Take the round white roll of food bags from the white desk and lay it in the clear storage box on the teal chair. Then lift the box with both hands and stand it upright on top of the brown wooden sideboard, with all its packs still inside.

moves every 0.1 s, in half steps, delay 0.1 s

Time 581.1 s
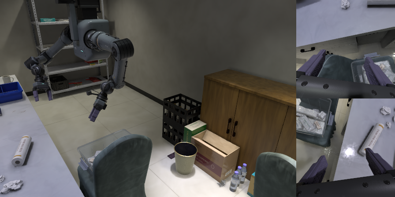C524 R313660598524586454453469417094e280607701 L413664536458578453465533587094e468554526

hold
B500500502
B499499506
B498499513
B498498520
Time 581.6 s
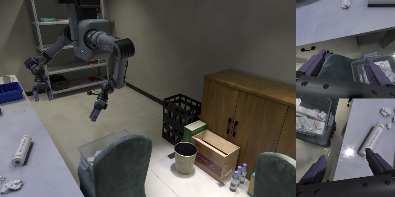C524 R314660597524586455454469417094e280607700 L414664537458578453464533587094e469554527

B497497526
B496497531
B496496538
B495495544
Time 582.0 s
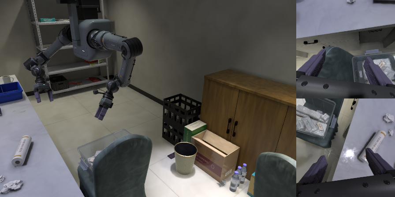C524 R319660593528586457461469413094e277607693 L425664541463578450456533584094e479554534

B494495549
B494494554
B494494559
B493493563
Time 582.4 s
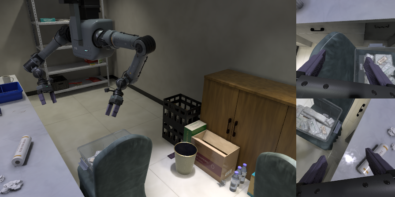C524 R330660586534586462475469408094e272607679 L442664551471578444444533576094e496554552

B492493567
B492492571
B492492574
B492492576
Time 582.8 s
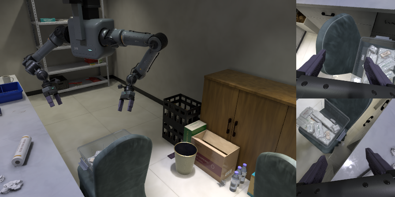C524 R346660579542586470495469405094e270607659 L463664568483578439429533562094e514554580

B491491579
B491491582
B491491583
B491491583
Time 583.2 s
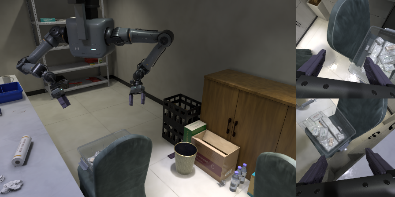C524 R365660575548586481519469407094e272607634 L482664594499578437416533543094e529554617

B490491583
B491491583
B491491583
B491491582
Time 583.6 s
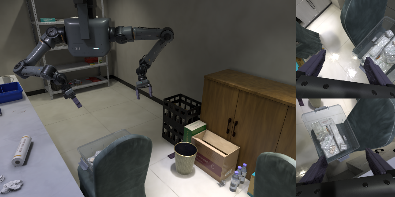C524 R387660577551586494542469415094e281607610 L494664624515578439408533520094e534554659

B491491580
B491491578
B492492575
B492493572
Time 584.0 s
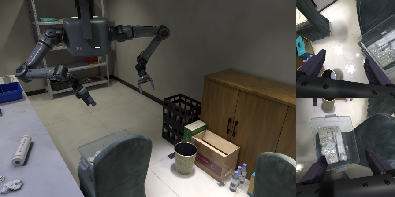C524 R403660582551586505559469426094e296607590 L498664652527578444406533500094e528554699

B492493568
B493493565
B493493561
B494494556
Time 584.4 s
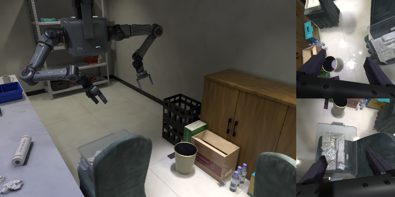C524 R420660592548586517575469442094e312607575 L496664682540578452408533478094e516554731

B494495550
B495495545
B495496540
B496496534
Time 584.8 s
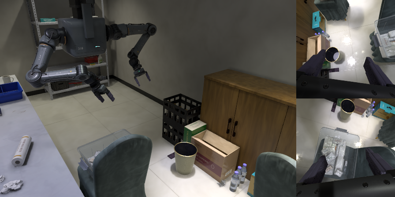C524 R429660600545586524583469453094e325607567 L490664700547578458413533464094e502554753

B497497528
B498498522
B498499516
B499499509
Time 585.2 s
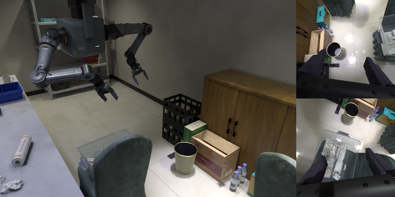C524 R434660605543586527586469460094e333607563 L487664710550578462416533457094e493554765

hold
hold
hold
hold
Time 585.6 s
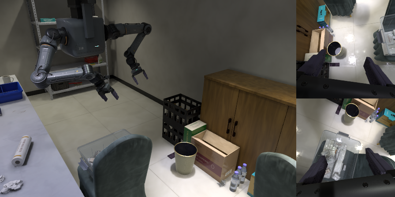C524 R434660606543586528587469461094e335607563 L486664711551578463416533456094e491554767

R488502493499506503500 L500502496
R474504481497514507500 L500506488501500502500
R452508467498524511500 L499514477500498504500
R435510454495534515500 L499518465502496506500
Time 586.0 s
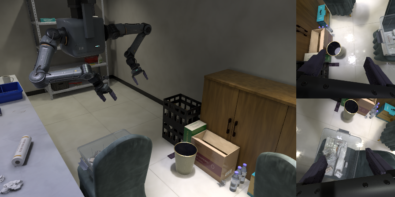C524 R430661603542588524585472455094e333607562 L486665709550578463416533456094e491554767

R421514444494544516500 L497524454500496507500
R415514438492548517500 L497528444501496509500
R409514437491550515500 L497532440502496511500
R411514436490552511500 L498534437502494511500
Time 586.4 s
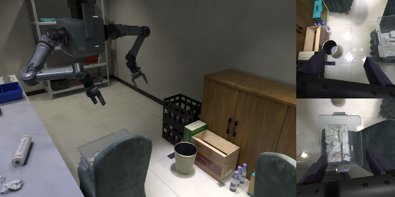C524 R412664590536593506568478430094e320602561 L486670698546581465416528454094e488561770

R408514438491552508500 L496534438502494511500
R408514438490550507500 L498532437502494511500
R409512440491550504500 L498532437502496511500
R408512443491550501500 L495534437502496511500
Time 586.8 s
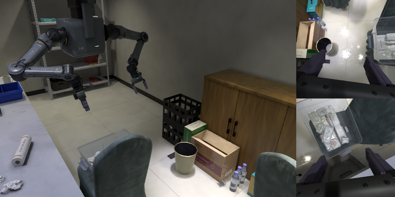C524 R392667576529595486538475411094e304595561 L486678684542585468416522450094e483575772

R406512447492550498500 L493534438499494510500
R405512449493548497500 L493534438499494510500
R404512450497548495500 L493534438499496510500
R405512452497548492500 L490534437499496510500
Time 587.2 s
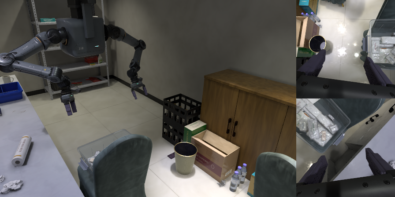C524 R371669565522593471501470404094e287582564 L484685670537588470417516447094e478593767

R402512456498548489500 L490534437499494510500
R403512460500546488500 L490534437497494509500
R403510460501546487500 L489534438497496509500
R402512463503546486500 L487536439497496509500
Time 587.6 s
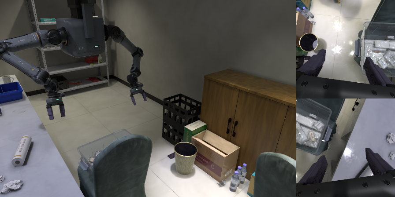C524 R353672556518592464469471409094e276563568 L483692658532590470418510444094e472609758

R400512467506546487500 L486536438495494508500
R399512470506546487500 L486536438494494509500
R399512470506546487500 L486534438494496509500e475542450
R401512471507544486500 L485534440494496509500
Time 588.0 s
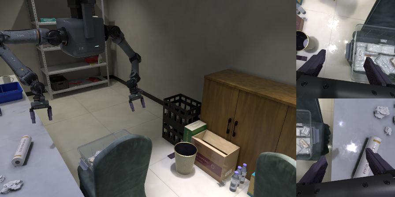C524 R328675547513592462433480429094e274548570 L480701643526591468420502440094e468620747

R398512471507544486500 L485534440494494509500
R401512471506544487500 L485532443495494508500
R407512474506542487500 L488526453497496507500
R418510477504538488500 L491520463496498505500
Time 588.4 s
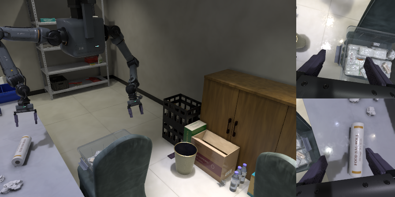C524 R308677542511592463413490451094e274541572 L477708631522591465422495437094e463628735

R440508484505528492500 L494516476498498504500
R463506491502516496500 L497510485
R484502494501508497500 L500502493498500501500
R496502500
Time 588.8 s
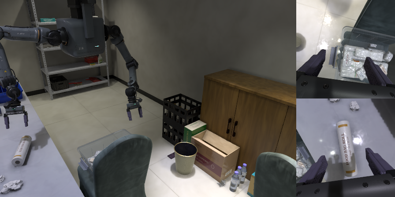C524 R295679537509593463404498471094e274540572 L475712625520591464424492436094e461630729

hold
L500500500
L500502500
R502508499e495508503 L500508500e496510500
R500522500e495522503 L500522500e496524500
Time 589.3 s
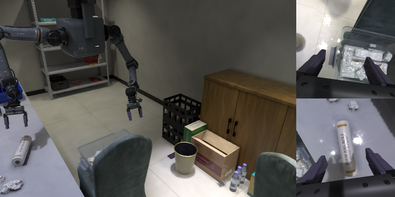C524 R294679538509593464404498472094e274540572 L475712625520591464423491436094e461630729

R500536500e498536501 L498536501e498536501
R500546500e499546498 L500546500e499542498
R500552500e499552498 L500552500e500542496
R500546500e499546498 L500546500e501540497
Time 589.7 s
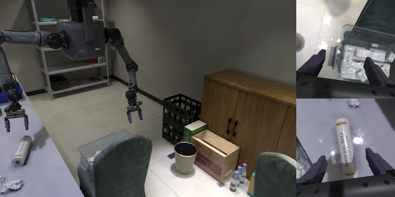C524 R294686537509593464404498472094e273548573 L475719625520591464423491436094e461637729

R501540502e500540500 L500538500e500540500
R500540500e500540500 L500540500e500540500
R500538500e500538500 L500540500e500540500
R500536500e500536500 L500536500e500540500
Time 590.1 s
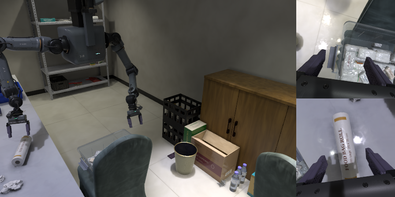C524 R294696537509593464404498472094e273558572 L475729625520591464423491436094e461646728

R500538500e500538500 L500538500e500540500
R500538500e500538500 L500538500e500540500
R500530500e501530502 L500530500e501540502
R500514500 L500514500e500526504
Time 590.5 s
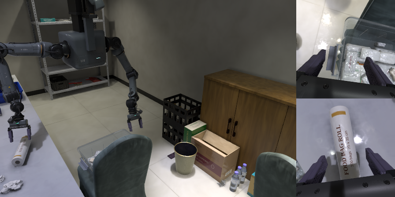C524 R294704537509593463404498472094e273566572 L475737625520591464423491436094e461655729

R500504500 L500504500
hold
hold
hold
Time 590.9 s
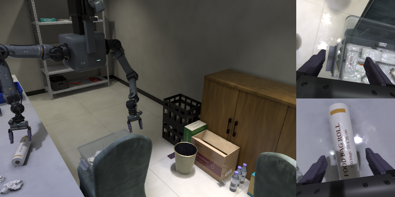C524 R294707537509593463404498472094e273568573 L475739625520591464423491436094e461658729

R502512496
R503524491501500502500
R506544484
R508556476498500501500
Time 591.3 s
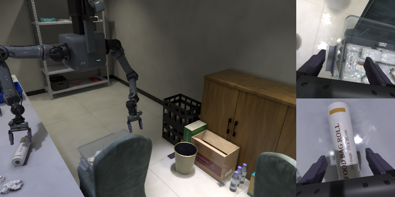C524 R294708537509593464404498472094e273571572 L475739625520591464423491436094e461658729

R508556478
R505548482
R505536485
R502524489
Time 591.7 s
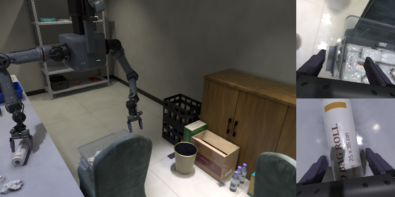C524 R296720532508593463404497472094e273583571 L475739625520591464423491436094e461658729

R501512494
hold
hold
R500500500500500500460
R500502500500500500460
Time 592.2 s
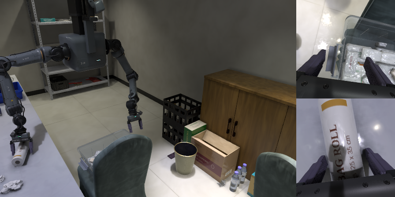C524 R297724530508593463404497472094e274587571 L475739625520591464423491436094e461658729

R500502500500500500460
hold
R500500500500500500460
R500500500500500500490
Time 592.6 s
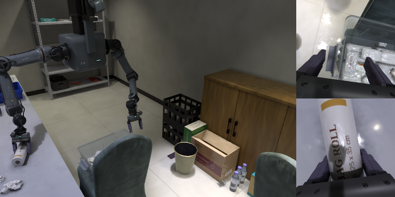C524 R297724530508593463404497472070e274587571 L475739625520591464423491436094e461658729

R500498500500500500490
R500488500500500500490
R501474502500500500490
R508454502
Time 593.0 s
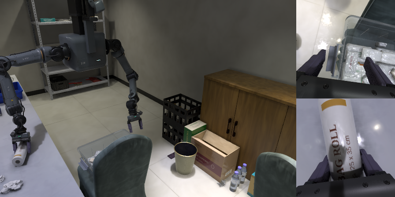C524 R297723531508593463404497472068e273586571 L475739625520591464423491436094e461658729

R516438506
R524432508
R528434510
R523450509
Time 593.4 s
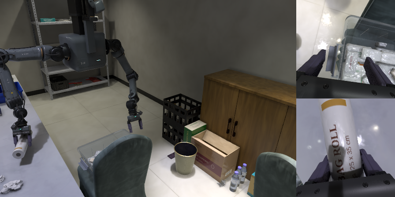C524 R301710532508593463404497472068e273575571 L475739625520591464423491436094e461658729

R512470507
R506486501
R502494499
hold
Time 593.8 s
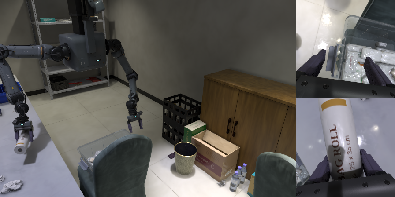C524 R303704534508593463404497472068e273569572 L475739625520591464423491436094e461658729

hold
R512500504500498500500
R529500512
R553500523502496499500
R574500530502494499500
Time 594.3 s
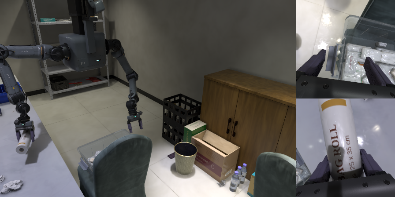C524 R306705535509593463404497471068e273569572 L475740625520591464423491436094e461658729

R588502536502492499500
R597502540502490499500
R598502541502490499500
R601502542502492499500
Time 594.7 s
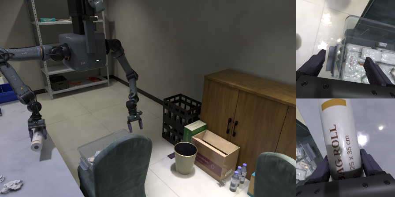C524 R325705543512593465406499465068e274576571 L475739625520591464423491436094e461658729

R600504540502492499500
R598506541502490499500
R598510541502490496500
R598514541502490496500
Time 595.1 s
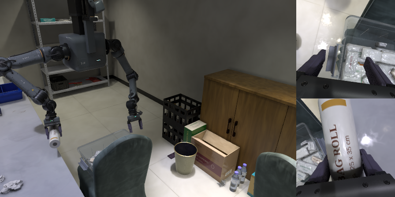C524 R347707552515593467409500459068e276591568 L475739625520591464423491436094e461658729

R598516541502492499500
R596520542502492499500e554594491
R595524541501490497500e559586495
R593528540501490497500
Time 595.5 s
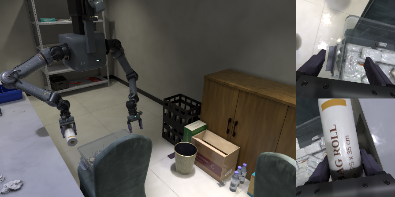C524 R368711561518594470412502453068e285612567 L475740625520591464423491436094e461658729

R592532543501492497500
R594536542501492497500
R591540541502490499500
R587542539501490497500
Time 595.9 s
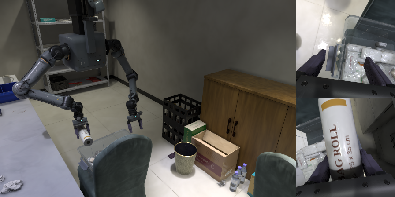C524 R386717569522593471415503447068e300630568 L475740625520591464423491436094e461658729

R587542539501490497500
R585544540501492497500
R584550538501492497500
R580556536501492497500
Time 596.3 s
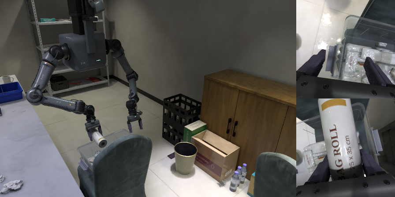C524 R408728579525593474420505441068e317643572 L475740625520591464423491436094e461658729

R571566533501492497500
R558576527499494498500
R538588518499496498500
R521596510
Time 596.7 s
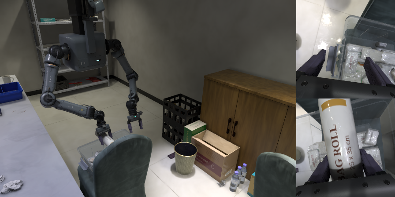C524 R424744587528593475423506436068e334650577 L475739625520591464423491436094e461658729

R507594503
R498586501
R494568499
R494546499
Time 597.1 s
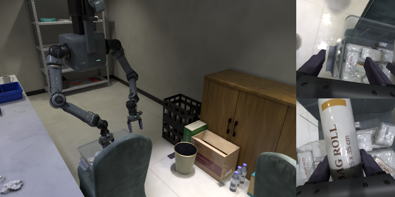C524 R427764588528593475424506436068e345655586 L475740625520591464423491436094e461658729

R496532498
R499524498
hold
R498502501
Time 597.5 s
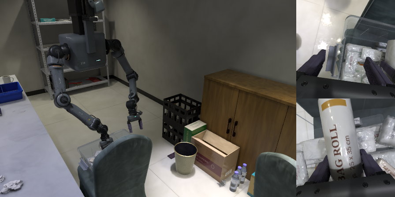C524 R427773588528593475424506436068e350657591 L475740625520591464423491436094e461658729

hold
hold
hold
hold
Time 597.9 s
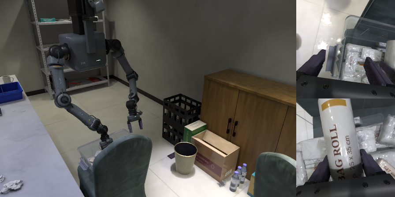C524 R427773588528593475424506436068e350657591 L475740625520591464423491436094e461658729

R502500499500500500520
hold
R500498500
hold
hold
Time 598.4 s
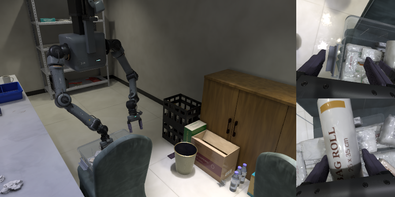C524 R427773588529593475424506436085e350657591 L475739625520591464423491436094e461658729

hold
R500496500
R500484500
R500464500
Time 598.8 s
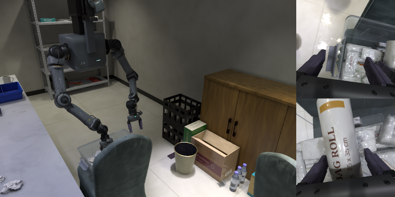C524 R427773588528593475424506436088e350657591 L475740625520591464423491436094e461658729

R500442500
R497424495
R491414489
R478414481
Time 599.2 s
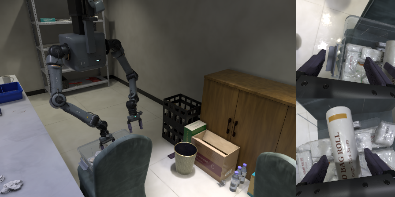C524 R427761588528593475424506436088e343654583 L475740625520591464423491436094e461658729

R461420473
R442436469
R424454471499500498500
R413472475499500498503
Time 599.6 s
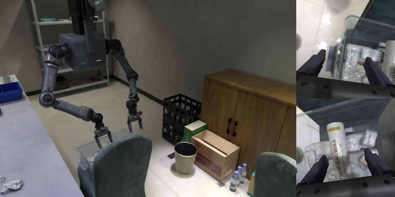C524 R419744582529592475424506436088e329647574 L475739625520591464423491436094e461658729

R406486480501500497500
R404492484501500497504
R403492482499500498500
R408492483499500498500
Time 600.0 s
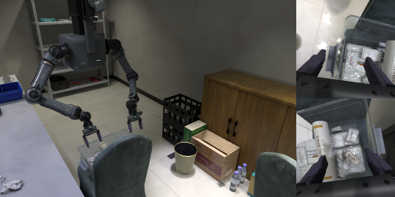C524 R399739577530592475424508436092e311637569 L475740625520591464423491436094e461658729

R419492486
R437494488499500498500
R458496494
R478498495
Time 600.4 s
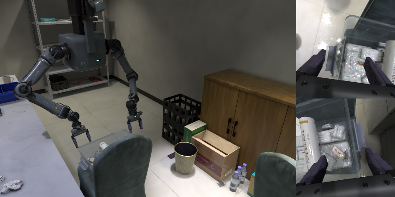C524 R381737574531591474424508436092e298628568 L475740625520591464423491436094e461658729

hold
hold
hold
R498508504 L506506494500500500496
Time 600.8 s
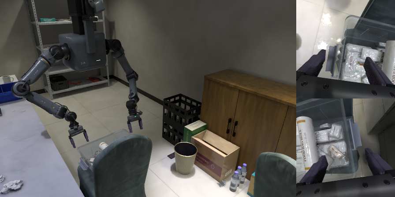C524 R378737573532591474424508435092e296626567 L475740625520591464423491436094e461658729

R493520507500500500484 L512514485500498500483
R487536513 L520526473
R483550518500500500467 L529540460500500500466
R481562522 L540550451
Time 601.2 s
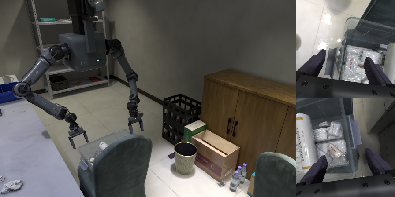C524 R376741575532591474424508435086e297629569 L478743622520591464424491436087e461659725

R480570520500500500483 L541556450500500500482
R489572512 L532560458
R498566504 L522560471
R502554499 L514556484499498498500
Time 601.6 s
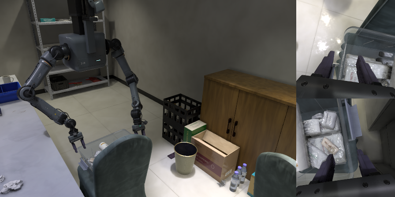C524 R373756579532591474424508436055e301637574 L486755611520591464424491436055e461659707

R502544496 L509550492
R501534497 L502538496500500500500
R500524500 L499526498
R500512500 L500512500
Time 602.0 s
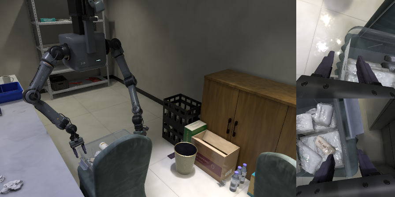C524 R373767578532591474424508436055e306643577 L488766609520591464424491435055e459659696

L499504503
hold
R500500500500500500460 L500500500500500500460
R500500500500500500460 L500500500500500500460
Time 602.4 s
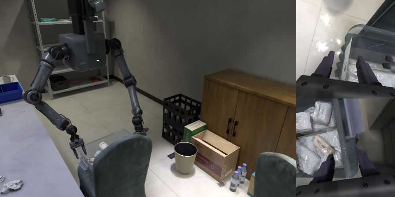C524 R373768578532591474424508436055e306644578 L488768609520591464424491435055e458659694

R500500500500500500460 L500500500500500500460
R500500500500500500460 L500500500
R500500500500500500465
L500500500500500500460
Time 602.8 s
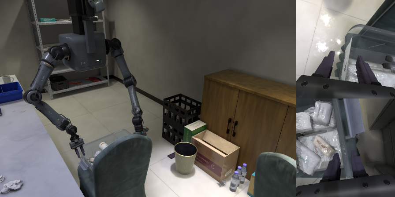C524 R373768578531591474424508436022e306644578 L488768609520591464424491435046e458659694

L501500502500500500468
hold
hold
hold
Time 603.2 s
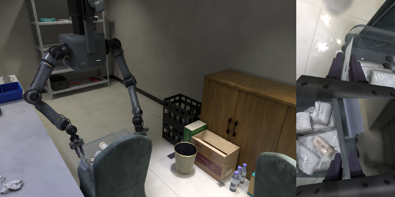C524 R373768578532591474424508435021e306644578 L489768609521591464424491435021e458659694

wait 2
R503490501 L496490498
R503480501 L496480498
R504462500 L498462494
R508446495 L502444489e508502542
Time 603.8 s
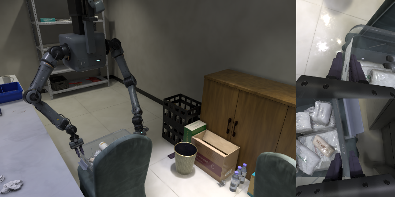C524 R372768579532591474424508435021e306643577 L488768610521591464424492435021e459659696

R509420492 L503420491
R507408496 L500408493
R505404497 L500402493
R505400497 L500400493
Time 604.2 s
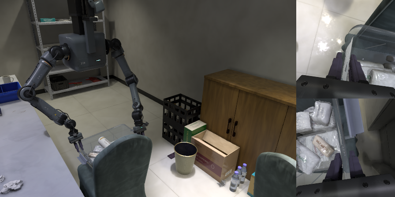C524 R372753579531592474424507435021e299635573 L488753610520591465424492435021e462659706

R507396496 L502394492e507498533
R507396496 L503394493e500500526
R508396497 L501396494e498502518
R508396497 L501396494e491504508
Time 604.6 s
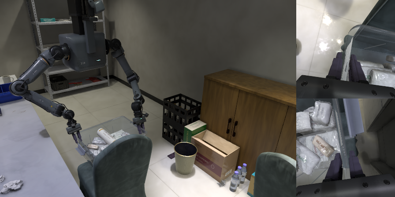C524 R372733579531592474424508435021e291623569 L487733610520591465424492436021e464658714

R507396496 L500394493e483508496
R507396496 L500392493e473512484
R505396497 L500396493e459518469
R506398498 L500400493e443522449
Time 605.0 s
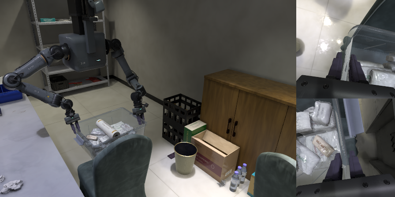C524 R372713580531592475424508435021e286611566 L487712610520591465424492436021e460660714

R505410497 L501410494e427524431
R505426497 L501424494e407522419
R505446497 L500446496e411514429
R503464498 L499468498e435508451
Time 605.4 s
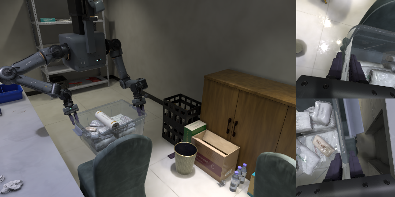C524 R372695580531591474424508435021e283601565 L487695610521591464424492436021e446664700

L499480498e463506472
R506486498 Le483504485
R505488497 Le490504488
Le491504489
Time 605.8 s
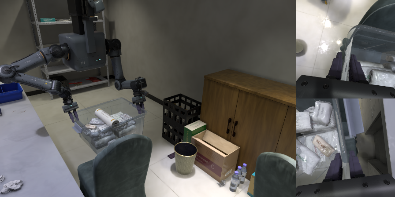C524 R372692580531591475424508435021e283600564 L487692611521591464424492436020e439664695

Le491504489
Le490504488
Le489502486
R503486498 L501484494
R503478498e501486497 L500476493e473490472
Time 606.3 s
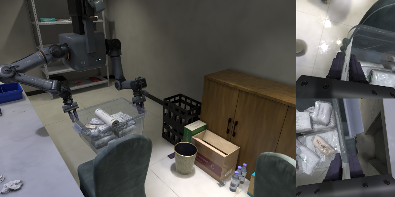C524 R372692580531591475424508435021e283600564 L487692611521591464424492436020e439664696

R504466495e499474498 L500468493e481478481
R504458495e500466500 L498460494e488466489
R503452498e500458500 L501452494e485460484
R503444498e499454498 L500444496e474456474
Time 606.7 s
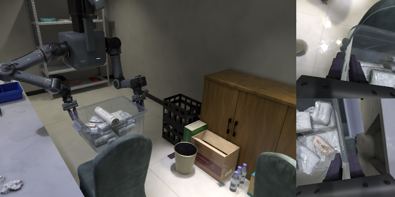C524 R372687580532591475425508435021e283595564 L487687611521591464424492436020e437660694

R502436496e501452497 L498436494e463452462
R502442496e499454498 L500442493e475454473
R503450498e500458500 L500450493e490458488
R504452500e502460499 L501452497e489458490
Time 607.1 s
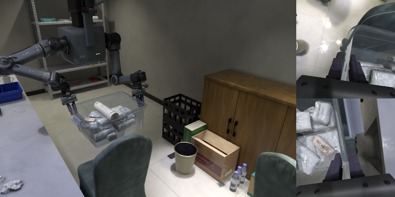C524 R372677580532591475424508435021e283585564 L487677610520591464424492436020e434650690

R504450500e502458499 L501450497e485456484
R502448496e502456499 L498448494e487456487
R502448496e500456500 L498448494e487456487
R503452501e502458499 L500452496e491456489
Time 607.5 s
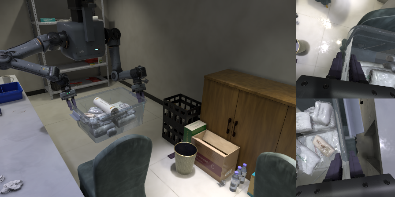C524 R372667580532591474425508435021e283576564 L487667610520591464424492436020e434641691

R504450500e502458499 L500450496e490456488
R503448498e502456499 L500448496e486456485
R503450498e500456500 L498450494e488456489
R503450498e500458500 L498450494e489456490
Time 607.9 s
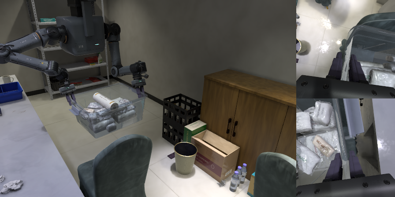C524 R372658580532591474425508435021e283567564 L487657611520591464424492436020e434632690

R504448500e502458499 L500448496e487456487
R503448498e502456499 L500448496e486456485
R503448498e502454499 L498446494e485456484
R502450499e502456499 L500448496e487456487
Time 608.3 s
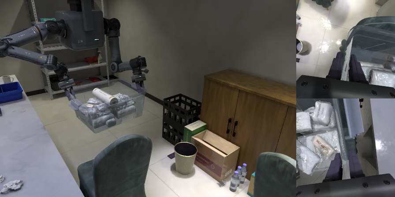C524 R372648580532591474425508435021e283558564 L487648611520591464424492435020e434622691

R502448499e502456499 L500450496e488456489
R503450498e502458499 L500452496e489456490
R503450498e502458499 L500450496e490456488
R502448499e500456500 L500448496e486456485
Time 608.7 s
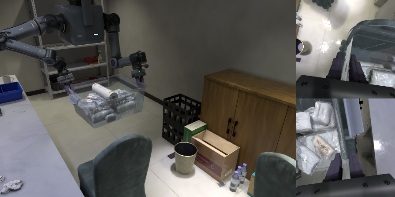C524 R372639580532591474425508435021e283548564 L487639611520591464424492435020e434613691

R502450499e500458500 L498450494e487458487
R503456498e500460500 L500456496e497460499
R504466500e502464499 L500464496e510462512
R503476501e502480499 L500474496e518478517
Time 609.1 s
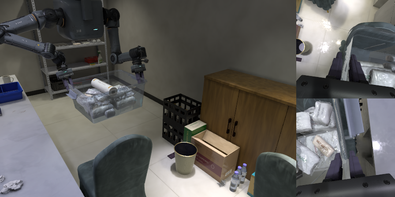C524 R372631579532591474424508435021e283539564 L487631610520591464424492436020e435604692

Re502494499 Le504492502
Le490504488
Le486504485
Le488502489
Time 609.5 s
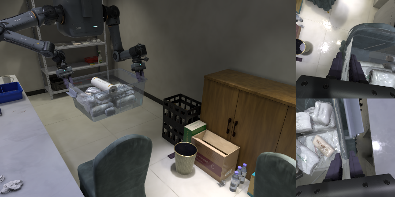C524 R372628580532591474425508435021e283536565 L487628611521591464424492435020e439601695

Le488504489
Le488504489
Le488504489
Le488504489
Le488504489 B502503502
Le488504489 B507508507
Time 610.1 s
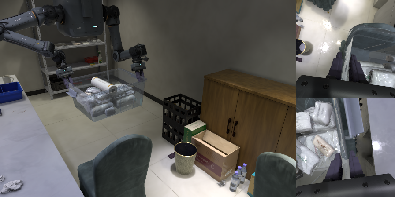C524 R372628580532591474424508435021e283536565 L487628610521591464424492435020e439601696

Le488504489 B513514513
Le489504486 B518520519
Le490504488 B522526524
Le490504488 B526532528
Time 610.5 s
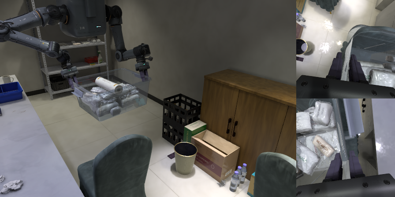C524 R380628580532591475426508433021e294536562 L495628614522591465426492433020e446601698

R506490501 Le489504486 B531537532
Le489504486 B534541536
Le491504487 B537544540
Le492504488 B539547543
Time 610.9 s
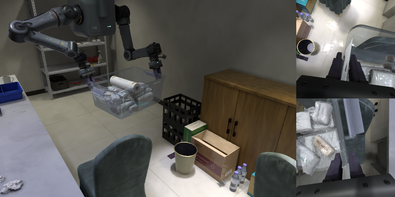C524 R408628582534591478433508426021e327536556 L519628626525591467432492427020e464601706

Le491504487 B542551545
Le491504487 B543553547
Le493504485 B544554548
Le493504485 B544554548
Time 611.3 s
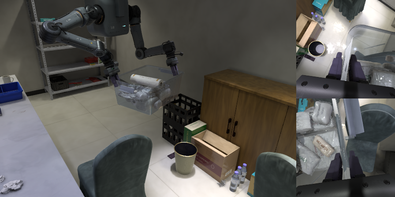C524 R455628591537591484445508417021e373536553 L558628652530591471444492418020e488601721

Le493504485 B544554548
Le495504484 B543553547
Le495504484 B541551545
Le495504484 B539548543
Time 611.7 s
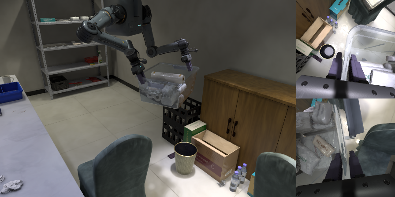C524 R497628607539591489458508410021e422536557 L590628683534591475457492410021e511601741

Le495504484 B537544540
Le496504483 B535541537
Le496504483 B531537533
Le497504485 B527532529
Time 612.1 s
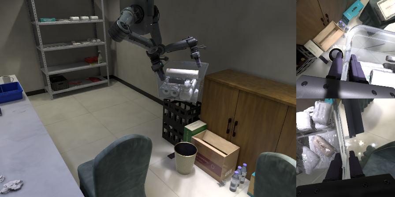C524 R528628624540591494468508406021e463536567 L612628709536591479467492406021e528601759

Le496504483 B522527524
Le497504485 B518521519
Le497504485 B513515514
Le497504485 B508509508
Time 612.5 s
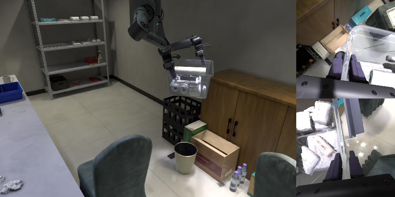C524 R549628638541591497476508403021e487536575 L626628730538591482475492403021e537601772

Le499504487 B504503504
Le497504485 B505501504
Le497504485 B511502508
Le499504487 B520504514
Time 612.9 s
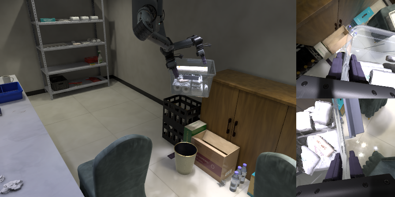C524 R555628642540591498478508403021e493536577 L629628736538591483478492403021e540601775

Le500504486 B529506520
Le499504487 B536508525
Le499504487 B542509530
Le500504486 B548511534
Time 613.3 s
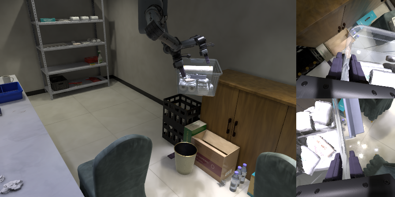C524 R571628646541591501484508402021e513536577 L640628744539591486483492402021e548601777

Le500504486 B553512538
Le500504486 B558513541
Le500504486 B562514544
Le500504486 B565515546
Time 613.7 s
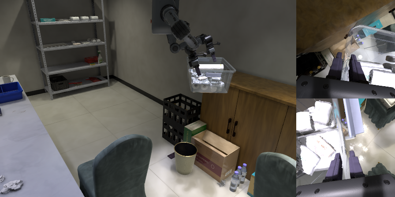C524 R599628654540591505494508400021e553536581 L657628759540591489493492401021e565601784

Le502504484 B566516548
Le502504484 B567516548
Le502504484 B568516548
Le505504485 B567516548
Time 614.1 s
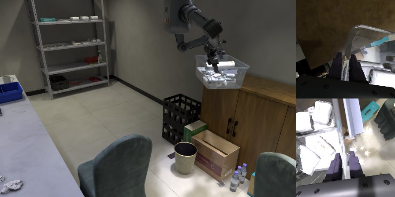C524 R642628675539591511510508401021e603536593 L683628787542591496509492401021e585601796

Le503504486 B566515547
Le505504485 B562514545
Le505504485 B559514543
Le506504487 B555513540
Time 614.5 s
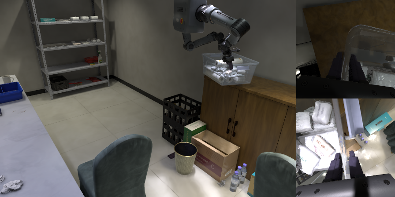C524 R677628699537591517524508403021e650536612 L702628816542591502523492403021e604601810

Le506504484 B550511536
Le506504487 B544509531
Le506504487 B538508527
Le507504486 B531507522
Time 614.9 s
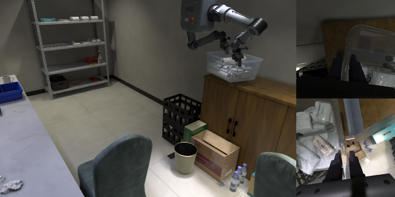C524 R702628720535591521535508407021e685536632 L713628840541591507534491406021e616601823

Le507504486 B524505517
Le507504486 B516503511
Le507504486 B508501505
Le509504487
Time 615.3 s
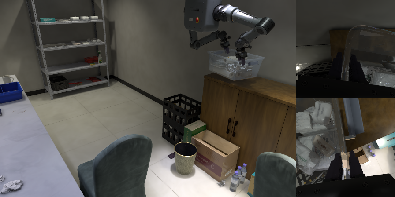C524 R713628732534591523540508409021e701537642 L717628852541591509539492408021e622601830

Le507504486
Le507504486
Le507504488
Le507504488
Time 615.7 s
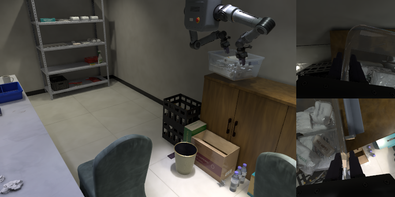C524 R713628732534591523540508409021e701536643 L717628852541591509539492408021e622601830

Le507504488
Le507504488
Le507504488
Le507504488
R502492499500500500500 L500490500500500500500
hold
R502492499
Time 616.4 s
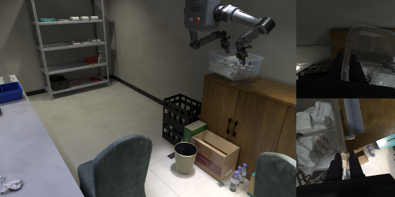C524 R713628732534591523540508409021e701536643 L717628852540591509540492409020e622601830

R508492497500500500500 L506494498
R518492495500498500500 L509494496500498500500
R537494488500496500500 L517494489500494500500e493502519
R560494483499492498500 L521494481499490498500e492502524
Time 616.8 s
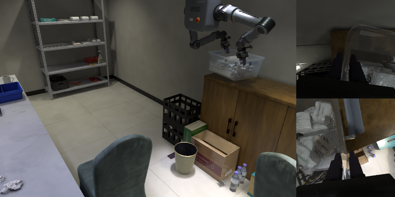C524 R715628732533591523541508409021e701535642 L718628852540591510540492409020e622601831

R585494476499488498500 L526494474499486498500e501500528
R601494473500484500500 L534494468497484499500e514496525
R609496470499484498500 L537496464497484499500e521494522
R610496472499484498500 L535498463497484499500e525494520
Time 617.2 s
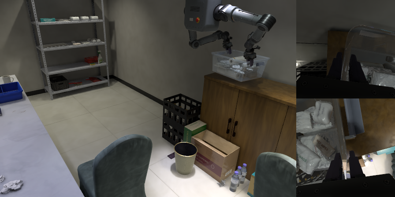C524 R732629727530591527551509414021e701530641 L723629847539591514550492414021e621599839

R595502477499486498500 L529504467498486501500e525494513
R578506481499490498500 L525508472498488501500e522494512
R552518488499494498500 L516518480498492501500e514494515
R526528495 L508526490e504496521
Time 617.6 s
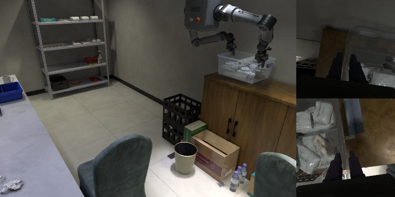C524 R752632722527591530561508421021e703532643 L729632840538591519560492420021e626596846

R509528499500500500500 L502528496e499496517
R502522499 L502522499e495498510
R503514498498502501500 L503514498e498500504
R503508498 L503508498e498500504
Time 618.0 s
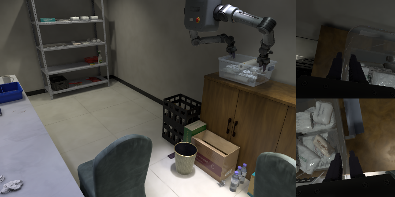C524 R756639722527591531562508422021e704536645 L730639839537591520561492421020e627594851

R502502499 L502504499e497502499
L499502498498500501500e496504498
Le496504498
hold
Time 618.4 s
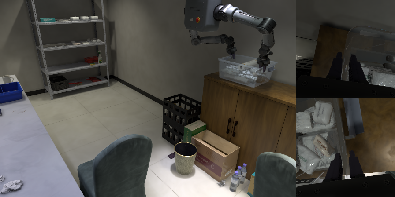C524 R756640722527591531562508422021e705537645 L730640839537591519561492421020e627593852

R501504497500502500534 L499502498498500501534
R502510499 L500510500
hold
hold
hold
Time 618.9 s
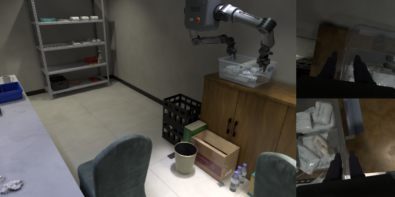C524 R756641722528591531562508422028e705537645 L731641838537591519561492421048e627593852

hold
L499502498
hold
hold
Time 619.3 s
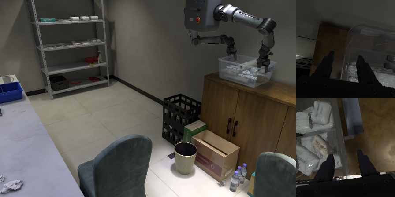C524 R756642722527591531561508421055e705538646 L730642838537591519561492421054e627594852

R497494499 L497492499
R496484498 L496482498
R495466496 L497466495
R493444493500498500503 L493446493500500500503
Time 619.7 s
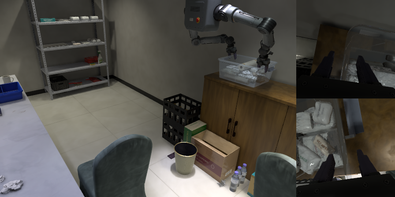C524 R756639721527591531561508421055e705537645 L730639838537591519561492421054e627594851

R484430486 L485430484
R473424477498500501509 L473422477500500500509
R459426469 L459426469e481524405
R449432462500500500511 L448434464501498502505
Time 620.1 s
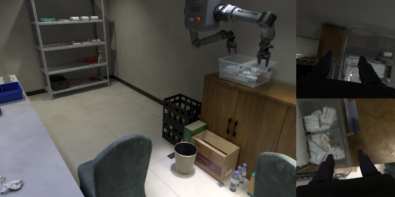C524 R751624718527591530562507422063e700527640 L726623834538591518560491421063e626598836

R447444458 L446444461
R453452464 L452450462
R465464475 L463462472
R476476482 L476476482
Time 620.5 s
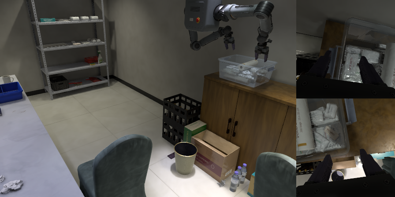C524 R740612709528591530562507422068e689511634 L714611826537591519561491421068e620601819

R489486490 L489486490500500500500
R496496498500500500503
hold
hold
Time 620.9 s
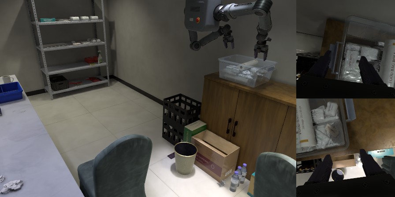C524 R738609707527591530562507422068e685506633 L712609824537591519561491421068e619601815

hold
hold
hold
hold
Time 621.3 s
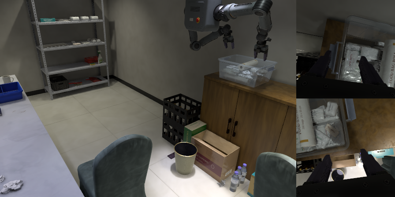C524 R738610708527591530562507422071e685506633 L712609824537591519561492421068e619601815

hold
hold
hold
hold
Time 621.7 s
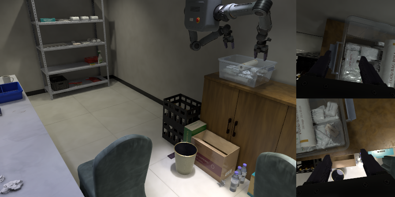C524 R738610708527591530562507422071e685506633 L712609824537591519561492421068e619601815

done
